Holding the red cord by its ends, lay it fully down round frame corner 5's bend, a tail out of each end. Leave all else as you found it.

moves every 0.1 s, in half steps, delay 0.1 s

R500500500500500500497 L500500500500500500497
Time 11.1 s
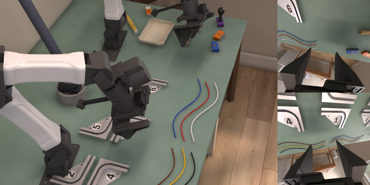C543 R493725458545588516506479598075 L542728554526590466538523590075

R509498504500492500500 L507500493500504498500
R522496510498482498495 L515498481499510494493
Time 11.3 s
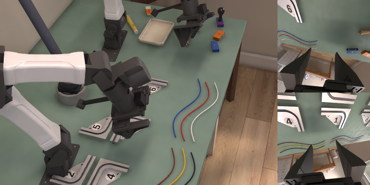C543 R493725458545588516506479598072 L542728554526590466538523590075

R537496516494466499500 L523498471499518492500
R550494519491452497496 L530498464498526490488
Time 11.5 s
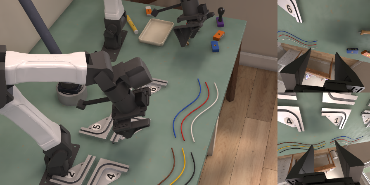C543 R494726458543589516503480598067 L542728553526590465539523589075

R555492523491440497500 L537496459499532486500
R551494523492432499495 L539496454497534484495
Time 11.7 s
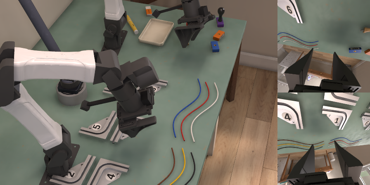C543 R497726459540590518495483598063 L543728551525590465544522587063

R547496524492428499500 L536494453499536484500
R545496522492424501495 L534494451497538484495
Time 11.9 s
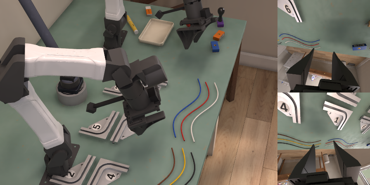C543 R501726460537590521482485597058 L545728549525590463550521584058

R543498523492424501500 L534494451499538484500
R542498521494422501495 L534494453499538484495
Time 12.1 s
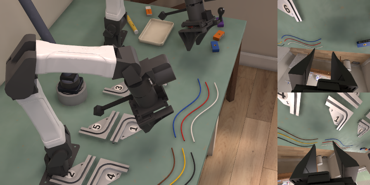C543 R504726462534591525467487593053 L546728546524589462557519580053

R542500521496422499500 L532494454499538484500
R542500521498422498495 L532494454497538482495
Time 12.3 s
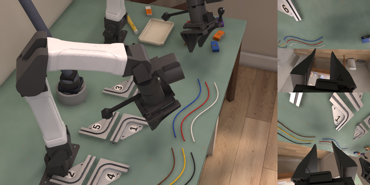C543 R507726463530591527456488589048 L547728544523589461562518576048

R544504519499422496500 L530498454497538482500
R548510518501424496494 L530504454497538482495
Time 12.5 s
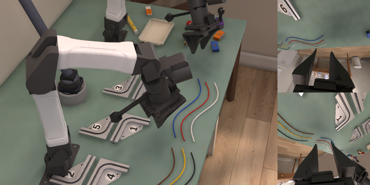C543 R512727464525592532439489578043 L549728541523588459570515570043

R550520515505424493500 L534510451497540482500
R551530515507426493495 L536516449497540482494
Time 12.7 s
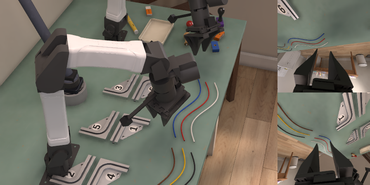C543 R516727465520591535427491568037 L550729538522588457575513564038

R552534517508426490500 L537520449497540482500
R554534517510426488495 L537520449497540482495
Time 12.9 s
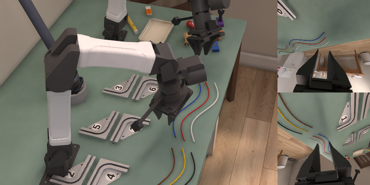C543 R519730466516591538417491555032 L552730536521587455581511558032

R556530516512426486500 L536520449496540480500
R556524516514426485496 L536518451496540480496
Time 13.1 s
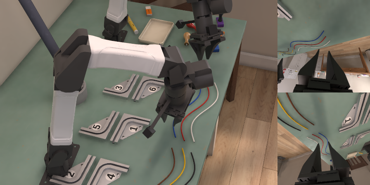C543 R523733467511590542409492541027 L554732533519587454585508551027

R554522517515430483500 L534518453496538480500
R550524517516434485500 L532520454496538480500
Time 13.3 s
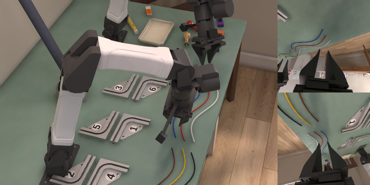C543 R527735468507589545404494527023 L555734530518586453589505544023

R536540522514444487500 L527538459497532484500
R519562527513454492500 L516562467498524490500
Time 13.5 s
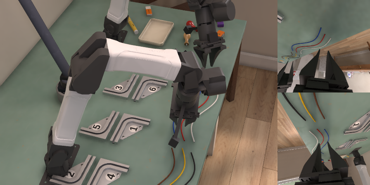C543 R531736468504587548401497512023 L556736528517586452593502538023

R507572527 L510574474499518496500
R502572524 L501580486
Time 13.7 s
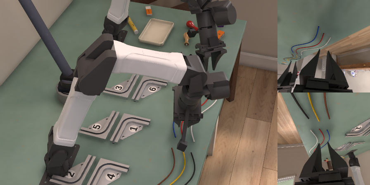C543 R532740470500586550400499502023 L558739526517585450595500533023

R501560516 L497568492500506502500
L499544492
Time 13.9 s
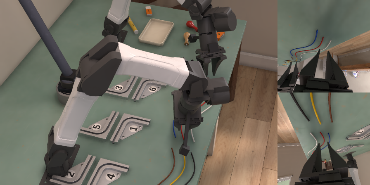C543 R532745471498586551400499498023 L558744526516586451595500531023

R506524513
hold
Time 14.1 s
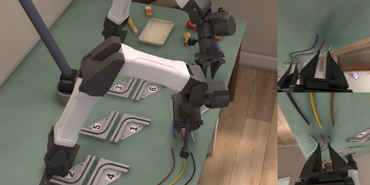C543 R532747471498586551400499498023 L557747526515586452595501531023

hold
hold
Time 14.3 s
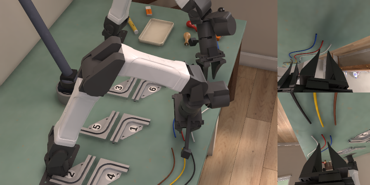C543 R533747471499586552400501497023 L558747526516585451595500531023

R494512509 L497514494
R496504509504498497500 L499514496497496505500
R499496506505502493500 L500516500496488509500
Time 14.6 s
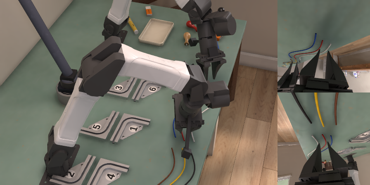C543 R533747471500586552400501497023 L558747525517585450595499531023

R500494502506504491500 L496522503497482515500
R502494498508506488500 L489530504495478517500
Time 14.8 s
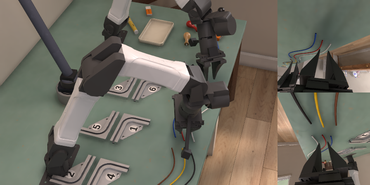C543 R533748471500586552400501497023 L559747525517585450595499532023

R504506497506506491500 L485538505497480517500
R500526498505504495500 L482542503
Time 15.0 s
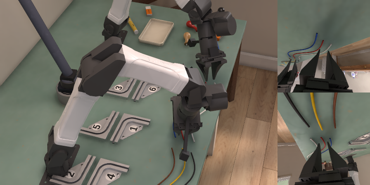C543 R532749471500586552400502498023 L558747526517585450593502535023

R502536498504502499500 L484546501
R502538498 L491544497
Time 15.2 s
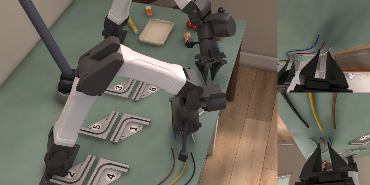C543 R532750471502585552400503499023 L557749526517585451592505539023

R504534499504502501500 L495542497
R502534500 L500538498
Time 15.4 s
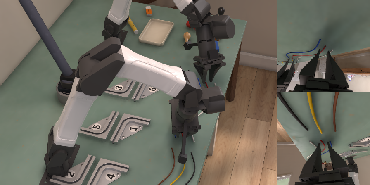C543 R532751470503585553400504499023 L556751526516586451591506540023

hold
hold
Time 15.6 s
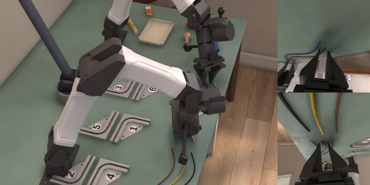C543 R532752470503585553400504499023 L556753526516586451591506541023

hold
L498530498
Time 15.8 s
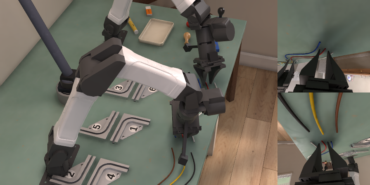C543 R532752470503584554400504499023 L556753526516586451591506541023

L498536498
L498538498
hold
L498538498
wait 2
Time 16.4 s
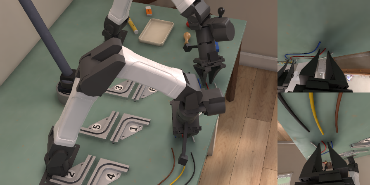C543 R532752470503584554400504499023 L556753526516586451591507541023

R498532500500500502492 L498538498498500502492
R498532500500500502477 L498538498498500502477
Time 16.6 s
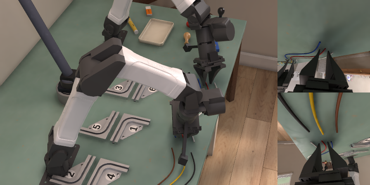C543 R533752470504584554400505499019 L556753526516586451591507541023

hold
hold
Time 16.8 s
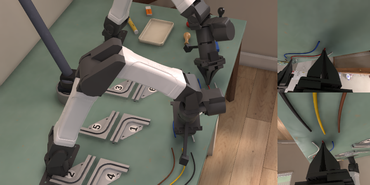C543 R533752471505584554400506499001 L557753526517585450591506541001

hold
R489530498499500506505 L492534501501502504505
R490510500499502504500 L489514498
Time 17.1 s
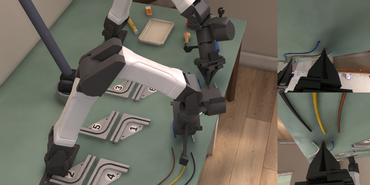C543 R533752471505584554400506499001 L557753526517585450591506541001

R488486500499502504504 L487490494500506502504
R486462501496504503500 L482464491500508502500
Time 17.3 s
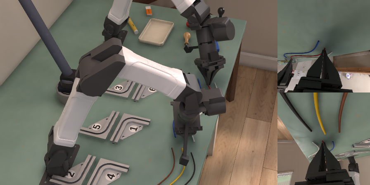C543 R534752471505584555400506499004 L557752525518584449591506541004

R478440500496506503495 L477440488500512500495
R455424498495514505500 L464410478500520500500
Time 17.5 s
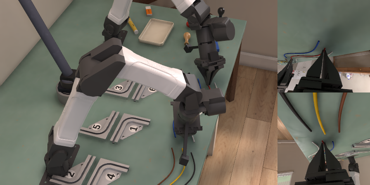C543 R533751471504584554400505500003 L557752525517585450591506541004

R435410500494524503500 L451382466497530496500
R419410500494534501500 L437368456497540494500
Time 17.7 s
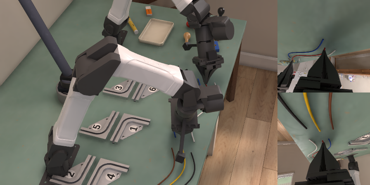C543 R531747471505584554400504502001 L554748524514586450592507538000

R403426501493542505500 L418374452497550496500
R396444500493548507500 L402394453500554500500
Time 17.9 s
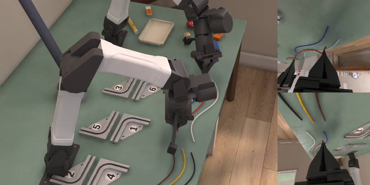C543 R526739471510584553401507508001 L552739520513584448595504530000

R396458498492552510500 L395416456503558504500
R393468493490556512500 L395438460505558507500
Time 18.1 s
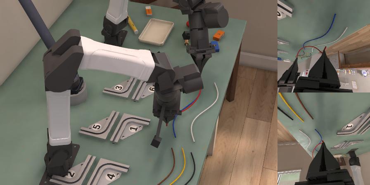C543 R518734472513585551402505517001 L546731516507584446598503518000

R390476489490558512500 L400454463506558509500
R392482489490558512500 L406468462506558509500
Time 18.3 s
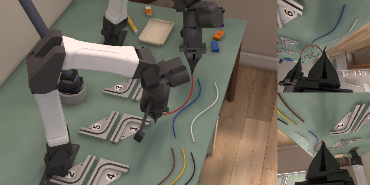C543 R510731472517586548404504527001 L539727512499585447600504504000

R394490489490558512500 L410480461506558509500
R402494487490560510500 L414492463508558509500
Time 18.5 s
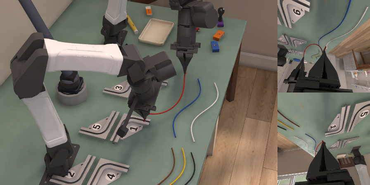C543 R502729472521587545407503537001 L533724509492585448600504491000

R406498486490560510500 L418498464507558507500
R412502487490560510500 L423498467507560507500
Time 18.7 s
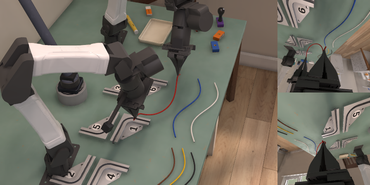C543 R495728473524588541412502547001 L527723505485585450598505479000

R416504487489562508500 L428494470505560505500
R421506488487562508500 L432492472503560504500
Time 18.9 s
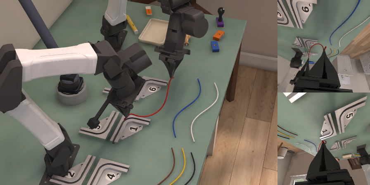C543 R489727473527589537418502557001 L522723503478586454594506466000

R420506486487562508500 L432494472503558504500
R418504484487562508500 L430496470503558506500
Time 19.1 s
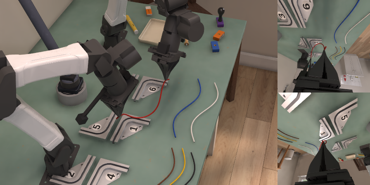C543 R483727474530590533424502565001 L518722500473586457588505454000

R418500482489564506500 L425496465503560506500
R412492483492564503500 L420496460503560506500
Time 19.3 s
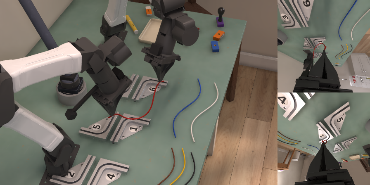C543 R478727474532591528431502573001 L513721498467586462582505443000

R408484486494564503500 L411496457503558506500
R399484482494560503500 L402498455505550505500
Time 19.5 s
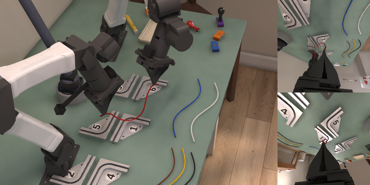C543 R471726475534591524439502579001 L508720494463586466573505432000

R395492472492554503500 L398502451505540503500
R404504454490546502500 L405508446504526501500
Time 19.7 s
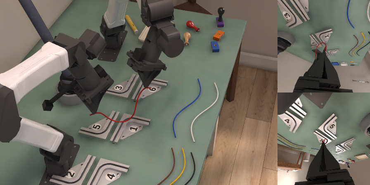C543 R463725476534592520446501584001 L501720490459587471564505424000

R422516439490538500500 L421516443500514500500
R443524433 L442520447
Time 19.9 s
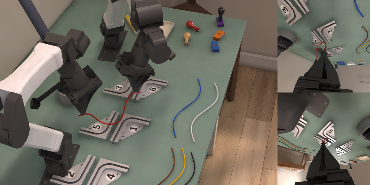C543 R456725475533593517450502587001 L495719487457587474559505419000

R459530432 L459522454
R478524447 L477518463
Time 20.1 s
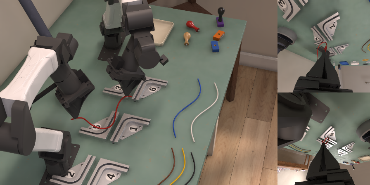C543 R449727471533593515455502589001 L488721483456586476556506417000

hold
hold
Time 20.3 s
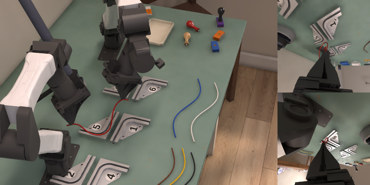C543 R447728467534593512458503591001 L486722481455586476556506417000

R504504487495508497500
hold
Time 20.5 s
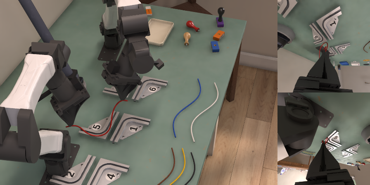C543 R447728467534593511460504592001 L486722481455586476556506418000

hold
hold
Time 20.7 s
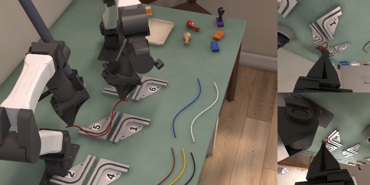C543 R447728466534593510461504592001 L486722481455586476557506418000

hold
R500500512502502498500 L500500502500502498500
R497496529506504497500 L496494513500506498500
R495496540506508499500 L491492520500510500500
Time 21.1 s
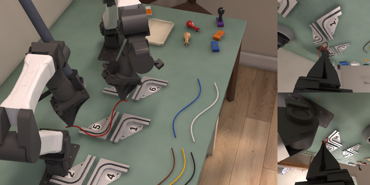C543 R447728466535593510462504592001 L486722481455586476557506418000

R492496546508510499500 L488494526500514502500
R492494546510514498500 L487492529500514502500
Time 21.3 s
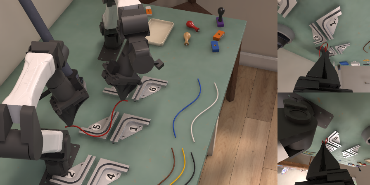C543 R447729467535593509461505592001 L486722481455586476556506417000

R490494545510514498500 L485486527498514502500
R493494538510514498500 L486482523496512503500
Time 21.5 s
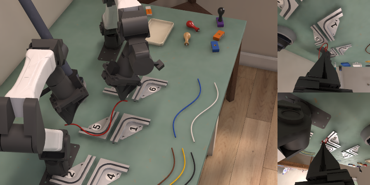C543 R446729470534594508463505593001 L486723482455587479554508416000

R494494534 L485482519496512503500
R499494527508510499500
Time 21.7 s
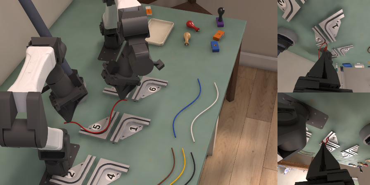C543 R445729472534594508465505594001 L485723484454587480552508415000

L488484512
hold
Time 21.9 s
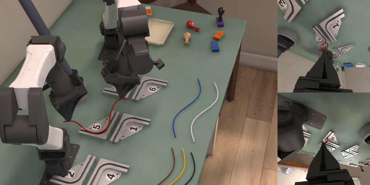C543 R444730473534594508467504594001 L485723484454587480550508414000

L490486510496504503500
hold
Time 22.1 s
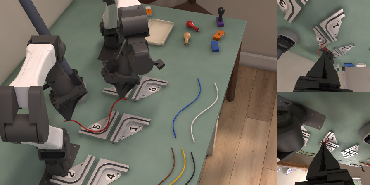C543 R444730473534594507468504595001 L485723485454587481550508414000

hold
hold
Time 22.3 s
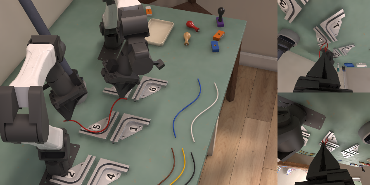C543 R444730473534594507468504595001 L485723485454587481550508414000

hold
L491482504
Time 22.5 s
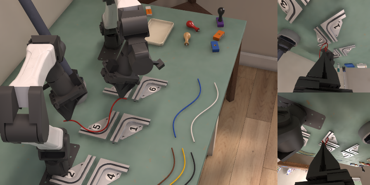C543 R444730473534594507469504595001 L485723485453587482550508414000

R502492512 L490484502
R503490504504506499500 L495494493498506502500
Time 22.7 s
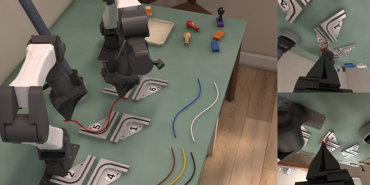C543 R444730473534594507469504595001 L485723485453587482550508414000

R505486495504508497500 L499500486503508504500
R505484493504510497500 L502500479
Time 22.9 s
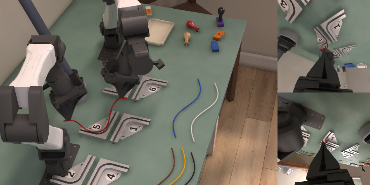C543 R444730473534594507469504595001 L485723485453587482549508413000

R506484491502510498500 L502504479503508504500
L499512492
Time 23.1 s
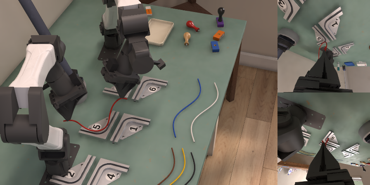C543 R444729473534594507471504596001 L486722482454586481548506413000

hold
hold
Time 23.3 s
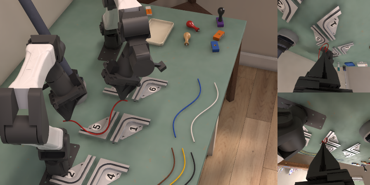C543 R444729472534594506472504596001 L486723482453587483547508412000

hold
hold
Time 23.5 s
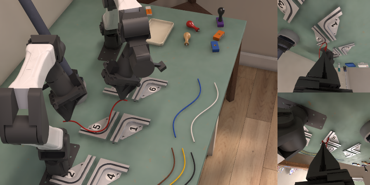C543 R444729472534594506472504596001 L486723483453587483547509412000

L497506496
hold
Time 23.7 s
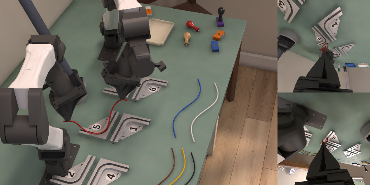C543 R444729472534594506472505596001 L486723483453587484547509412000

hold
hold
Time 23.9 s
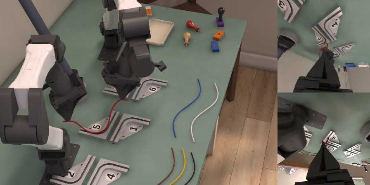C543 R444729472534594506472505596001 L486722483453587483547509412000

hold
hold
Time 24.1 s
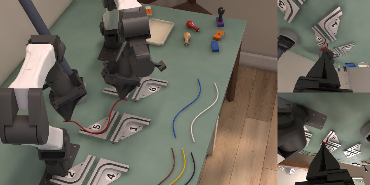C543 R444729472534594506472505596001 L486722483453587483547509412000

hold
hold
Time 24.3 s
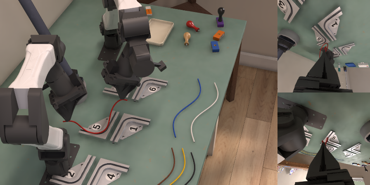C543 R444729472534594506472505596001 L486722483453587483547509412000

hold
hold
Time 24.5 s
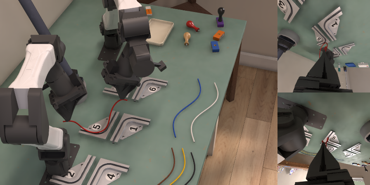C543 R444729472534594506472504596001 L486722483453587483547509412000

hold
R505492505
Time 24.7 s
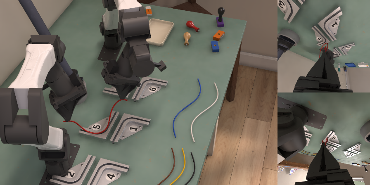C543 R444729472534594506472504596001 L486722483453587483547509412000

R505506505502504498500 L498504498498502502500
R505520505500502498500 L500502502494500501500
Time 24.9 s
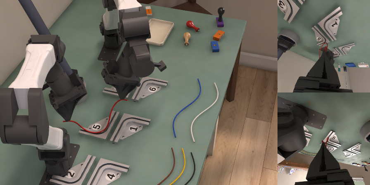C543 R444729472534594506472504596001 L486722483453587483547509412000

R504532509502502498500 L497512505496498499500
R500540512506500497500 L494522511497496494500
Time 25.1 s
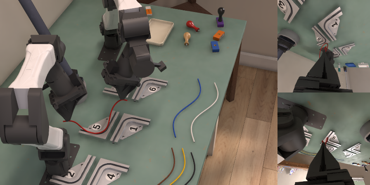C543 R444729472534594506472504596001 L486723483453587484547509412000

R498536523513498496500 L487514521496490491500
R496528535524496496500 L485502529497482484500
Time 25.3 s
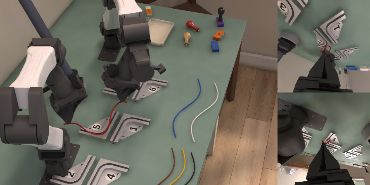C543 R444732472535594505472505596001 L485727485453587486547512413000

R494522544528496495500 L480498538497478482500
R492522546526496495500 L476498539498476480500
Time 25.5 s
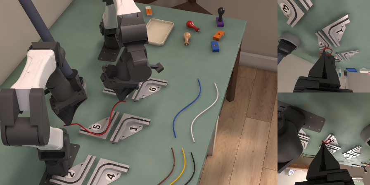C543 R444734473535593509471501596001 L484729488455588486550512414000

R489524543520496496500 L478506536499476482500
R489528539513498496500 L482516534501476484500
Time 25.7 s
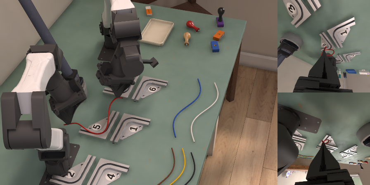C543 R443735475535593514469497595001 L482729491458589485553511416000

R488526533509498496500 L481522530501478486500
R489524528508500497500 L482524526502480487500
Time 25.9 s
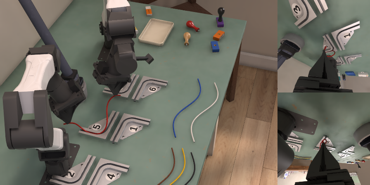C543 R442737478535592518467494594001 L479730495462591485557511419000

R490520522508500497500 L483522519500482488500
R491518518 L486518513
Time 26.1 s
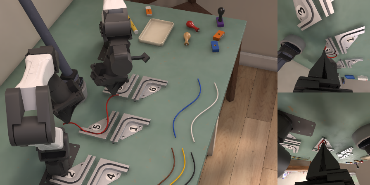C543 R441739480535592519466494594001 L477733498465593487561512421000

R492516514 L489514506497488492500
R494514511504502497500 L492510501
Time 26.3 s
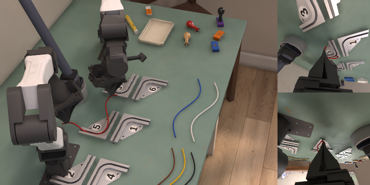C543 R440740481535591520466492594001 L476735500467593487563512423000

R497512509504502497500 L495504497
L497498496
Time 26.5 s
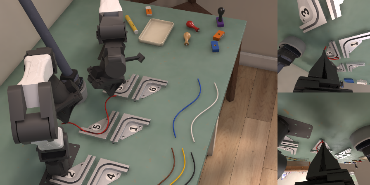C543 R439740481535591521466492594001 L475737500467594487564512424000

hold
R502506502
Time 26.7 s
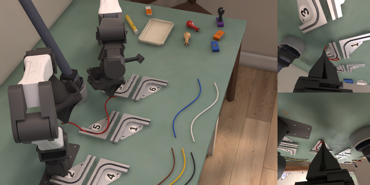C543 R439741482535591521466491594001 L475738500468594486565511425000

hold
hold
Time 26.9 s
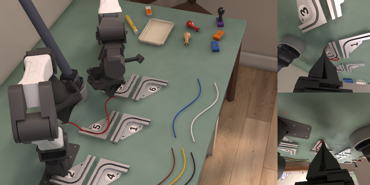C543 R439741482535591521466491594001 L475737500468594486565511425000

R494506511502508500500 L500506502505494493500
R485510521505516503500 L501518504516492487500
R474520525503526508500 L501526508523492482500
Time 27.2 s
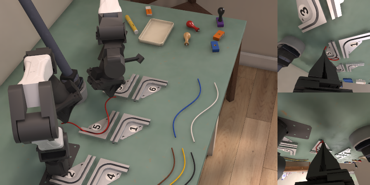C543 R439741482535591521466491594001 L475737500468594486565511425000

R468528528506538511500 L502530510526494477500
R468532524506542511500 L502528512524508475500
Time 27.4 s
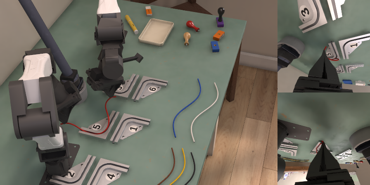C543 R438742482535592520468492594001 L475738500470595487566511426000

R471536517506540509500 L501518514518524476500
R477534510506536509500 L499510516513538481500
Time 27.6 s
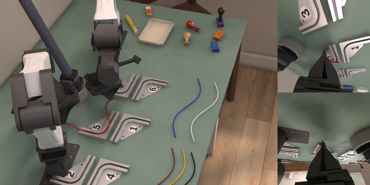C543 R435744484535592516477492597001 L474741501476597494567512427000

R485534505503532508500 L497508515509548484500
R488532502503530508500 L499514514508550488500
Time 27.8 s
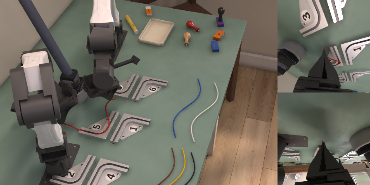C543 R434746485535593514485491598001 L474742502480598498563512423000

R488530502503526506500 L499522514507546493500
R490526502503520506500 L502520510502528498500
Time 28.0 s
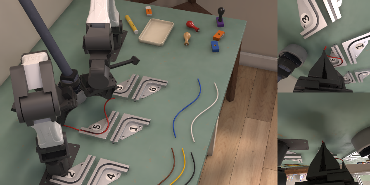C543 R433748485535593513490490599001 L473742502482598501557511418000

R492520501 L505518507498508502500
R494516501503510504500 L508510501495490507500
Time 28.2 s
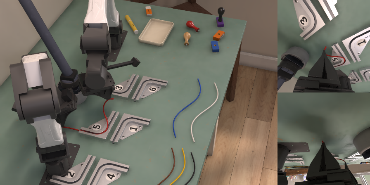C543 R433750485535593511497490599001 L473742503483599503547510412000

R494514499501508504500 L508500488490478510500
L507496482486468515500
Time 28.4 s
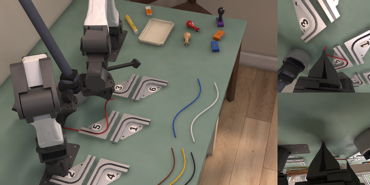C543 R433751485535593511499489599001 L473744504483598504547512412000

R495514497498506502500 L507496484485458517500
L504496487485452519500
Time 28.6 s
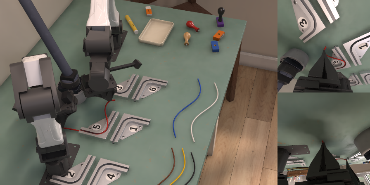C543 R433751485535593511501488599001 L474744503481598501551511415000

L502496487485448519500
R495510495498504502500 L499494486483446519500
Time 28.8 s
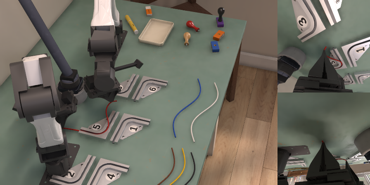C543 R433751486535593510501489599001 L476745503478597497559511420000

L499492486481446520500
R495510493498504502500 L502490487481444520500
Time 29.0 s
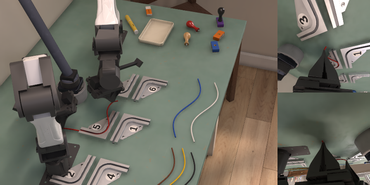C543 R433752486535593510502488599001 L476746503475597493567512427000

L504488487479444518500
R495508493 L506488487479444518500
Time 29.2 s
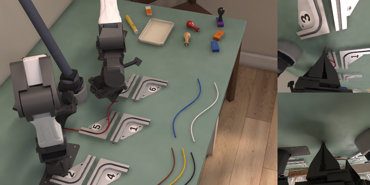C543 R433752486535593510503488599001 L477746503473595487575513435000

R495506495 L508492486480446516500
R491502497498504502500 L514506487491454508500
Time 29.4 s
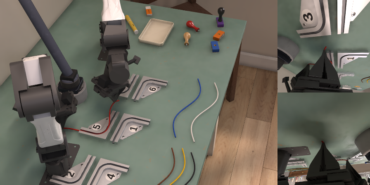C543 R432752485535593510503488599000 L478746503472594481582513445000

R490498502 L518520487504464499500
R488496502498506502500 L514528487515478493500
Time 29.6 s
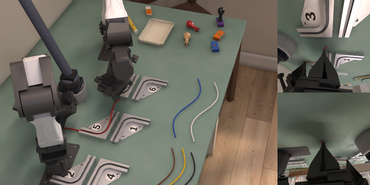C543 R432752485535593510504488599000 L479746503472593475588514454000

R489496504 L509534492522488488500
R489496504 L507536495526494485500
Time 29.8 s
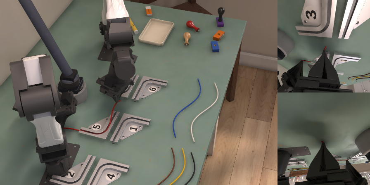C543 R432752485535593509504488599000 L479747503474593474590515460000

L506526501522498486500
R487496506 L508510509
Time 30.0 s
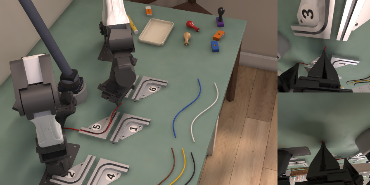C543 R432752485535593508505489599000 L480750501477595479591514462000

R486496511503502504500 L513500514506498491500
R488496512505502505500 L517496513501494494500
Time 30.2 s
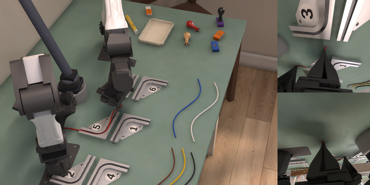C543 R432752485536593508506489599000 L480751501478596482592514462000

R496498513 L516496511499490496500
R505500507505502503500 L515496516500488498500
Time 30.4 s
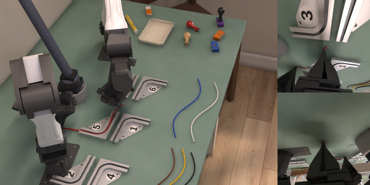C543 R432752486536593508506489599000 L481751502480597483592512463000

R514502501 L516494520498486498500
R520502498504500501500 L516494521498484498500
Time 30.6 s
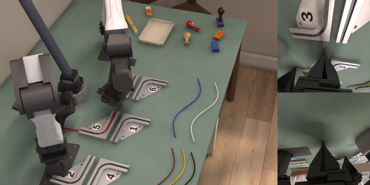C543 R432752486536593508507489599000 L481752502481597483592512464000

R525504493504498499500 L515494526500484498500
R525504491 L514494524
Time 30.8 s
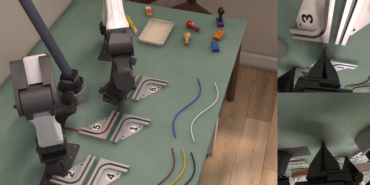C543 R434752486535593509508487599000 L482752504481597483593513467000

R521504494502496498500 L514494522499488496500
R518504497
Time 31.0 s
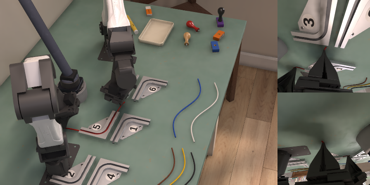C543 R435752485535593509508487599000 L482752505481597482594513469000

R512504498
hold
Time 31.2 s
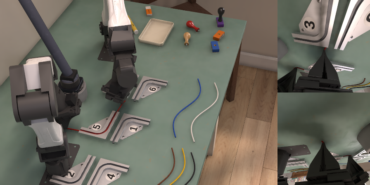C543 R436752485535593510508487599000 L483752506482597482595513471000

hold
R506504499502498498515 L507496507500496498515
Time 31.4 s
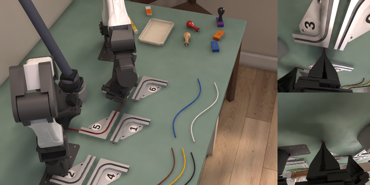C543 R437752485535593510508487599000 L483751506482597482595512471000

hold
R506504497
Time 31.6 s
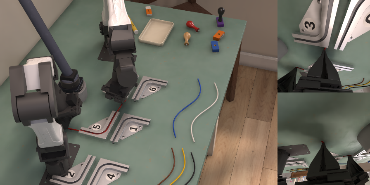C543 R437752485535593510507487599000 L483752506482597482595512471001

hold
R506502497500500498503 L507492505500496498503
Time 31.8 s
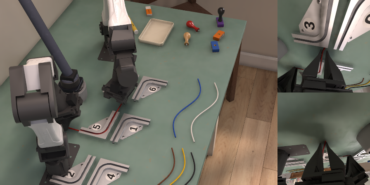C543 R437752485535593511507486599015 L483752506482597482595512471015

R500490500 L508482501498498498500
R496478501500502498500 L509468496495498497500
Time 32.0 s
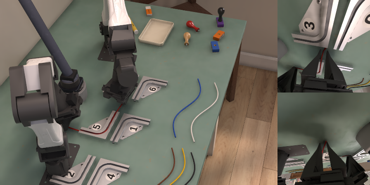C543 R437752486535593511507486599018 L483752506482597482595512471018

R492466499 L509456496495500497500
R492454501 L510444498
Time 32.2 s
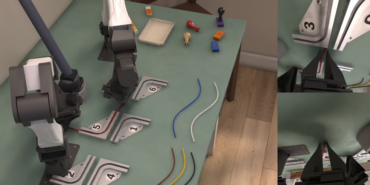C543 R436752485535593510507486599018 L484751507482597482595513472018

R499436494502498498500 L517426503491496496500
R511420482497492494500 L525416516489490496500
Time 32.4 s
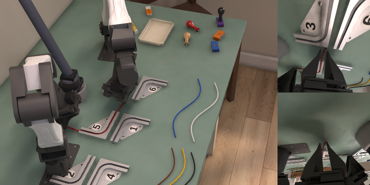C543 R435749486535593511506486599018 L484750507482597482595513472018

R533416468490480492500 L534426530483480495500
R553420458483468487500 L540440540479468494500
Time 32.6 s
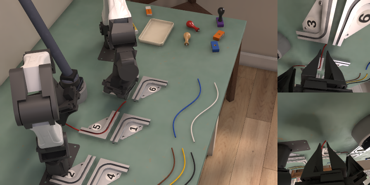C543 R435745486535593512506485599018 L485745507482596480595512472018

R572432450476460482500 L543454547477460494500
R583442451476454478500 L544468555479454494500
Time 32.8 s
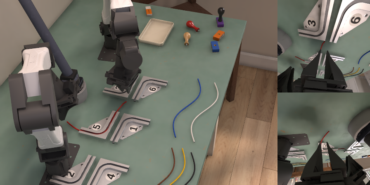C543 R437738485535593513503485599018 L488739509485595473597509477018

R587444462482450477500 L556468551479450494500
R589444478490450479500 L566462549478448492500
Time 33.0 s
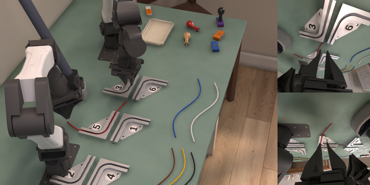C543 R441735482537592512498488599018 L489737513487594469598508483018

R593444485494450481500 L575460554481448493500
R594450491497450482503 L578462559484448493503
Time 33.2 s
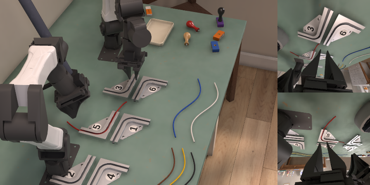C543 R449731479541591512488492599018 L494734518494593463600506497018

R592464490496454487500 L582468562484448493500
R591482486494460489500 L582474562486448492500
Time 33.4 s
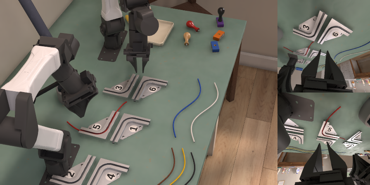C543 R457727477544589513481494598021 L501731522500591458599504510019

R591492477494466489500 L578482563486448492500
R594498469498472488500 L574488560488450490500
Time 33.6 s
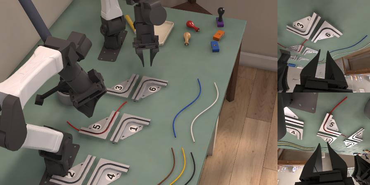C543 R464726474546588514476497597021 L507729526507589455597503522021

R594500457500476490500 L569492559490452490500
R592502445502480489500 L567494555490452490500
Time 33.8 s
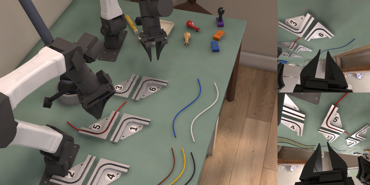C543 R471725472548587514474499597021 L513727531515588454594502534021

R583506442501484494500 L562494550492456491500
R574508446501484496500 L556496543492460491500
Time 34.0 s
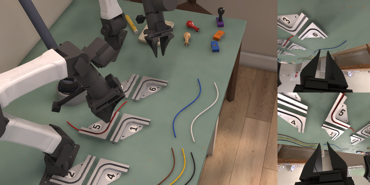C543 R478725466550586513475500597021 L517727536521586455589501545021

R565508456501486496500 L547496536494466491500
R555506466501486496500 L538498530495470493500
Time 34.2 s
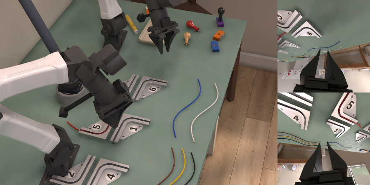C543 R484725461551585513476500597021 L522726539527585456584501554021

R540502483 L526500520
R526500495503488495500
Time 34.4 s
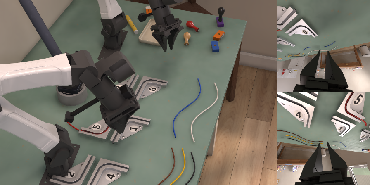C543 R488726456550585512476500597021 L524726542532585457580500559021

R515498503503490495500
L507500503497494496500
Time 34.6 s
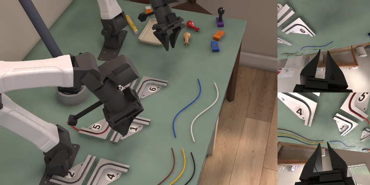C543 R490726455551585513474500597021 L526726543534584458578500562021

hold
hold
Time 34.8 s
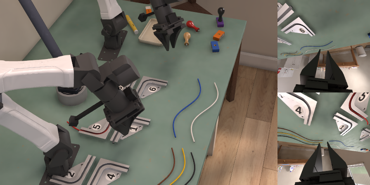C543 R490726455551585515472500596021 L526726543534584458578500563021

hold
hold
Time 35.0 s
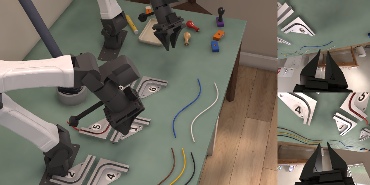C543 R490726456551585515472500596021 L526726543534584458578500563021

hold
hold
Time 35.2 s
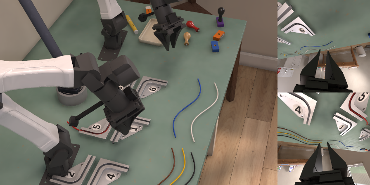C543 R490726456551585515472500596021 L526726543534584458578500563021

hold
hold
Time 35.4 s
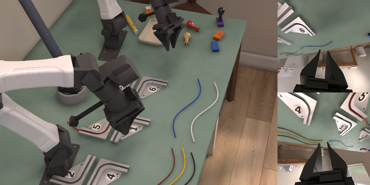C543 R490726456551585515472500596021 L526726543534584458578500563021

hold
hold
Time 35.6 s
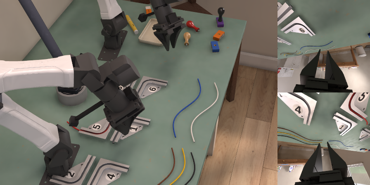C543 R490726456551585515472500596021 L526726543534584458578500563021

done
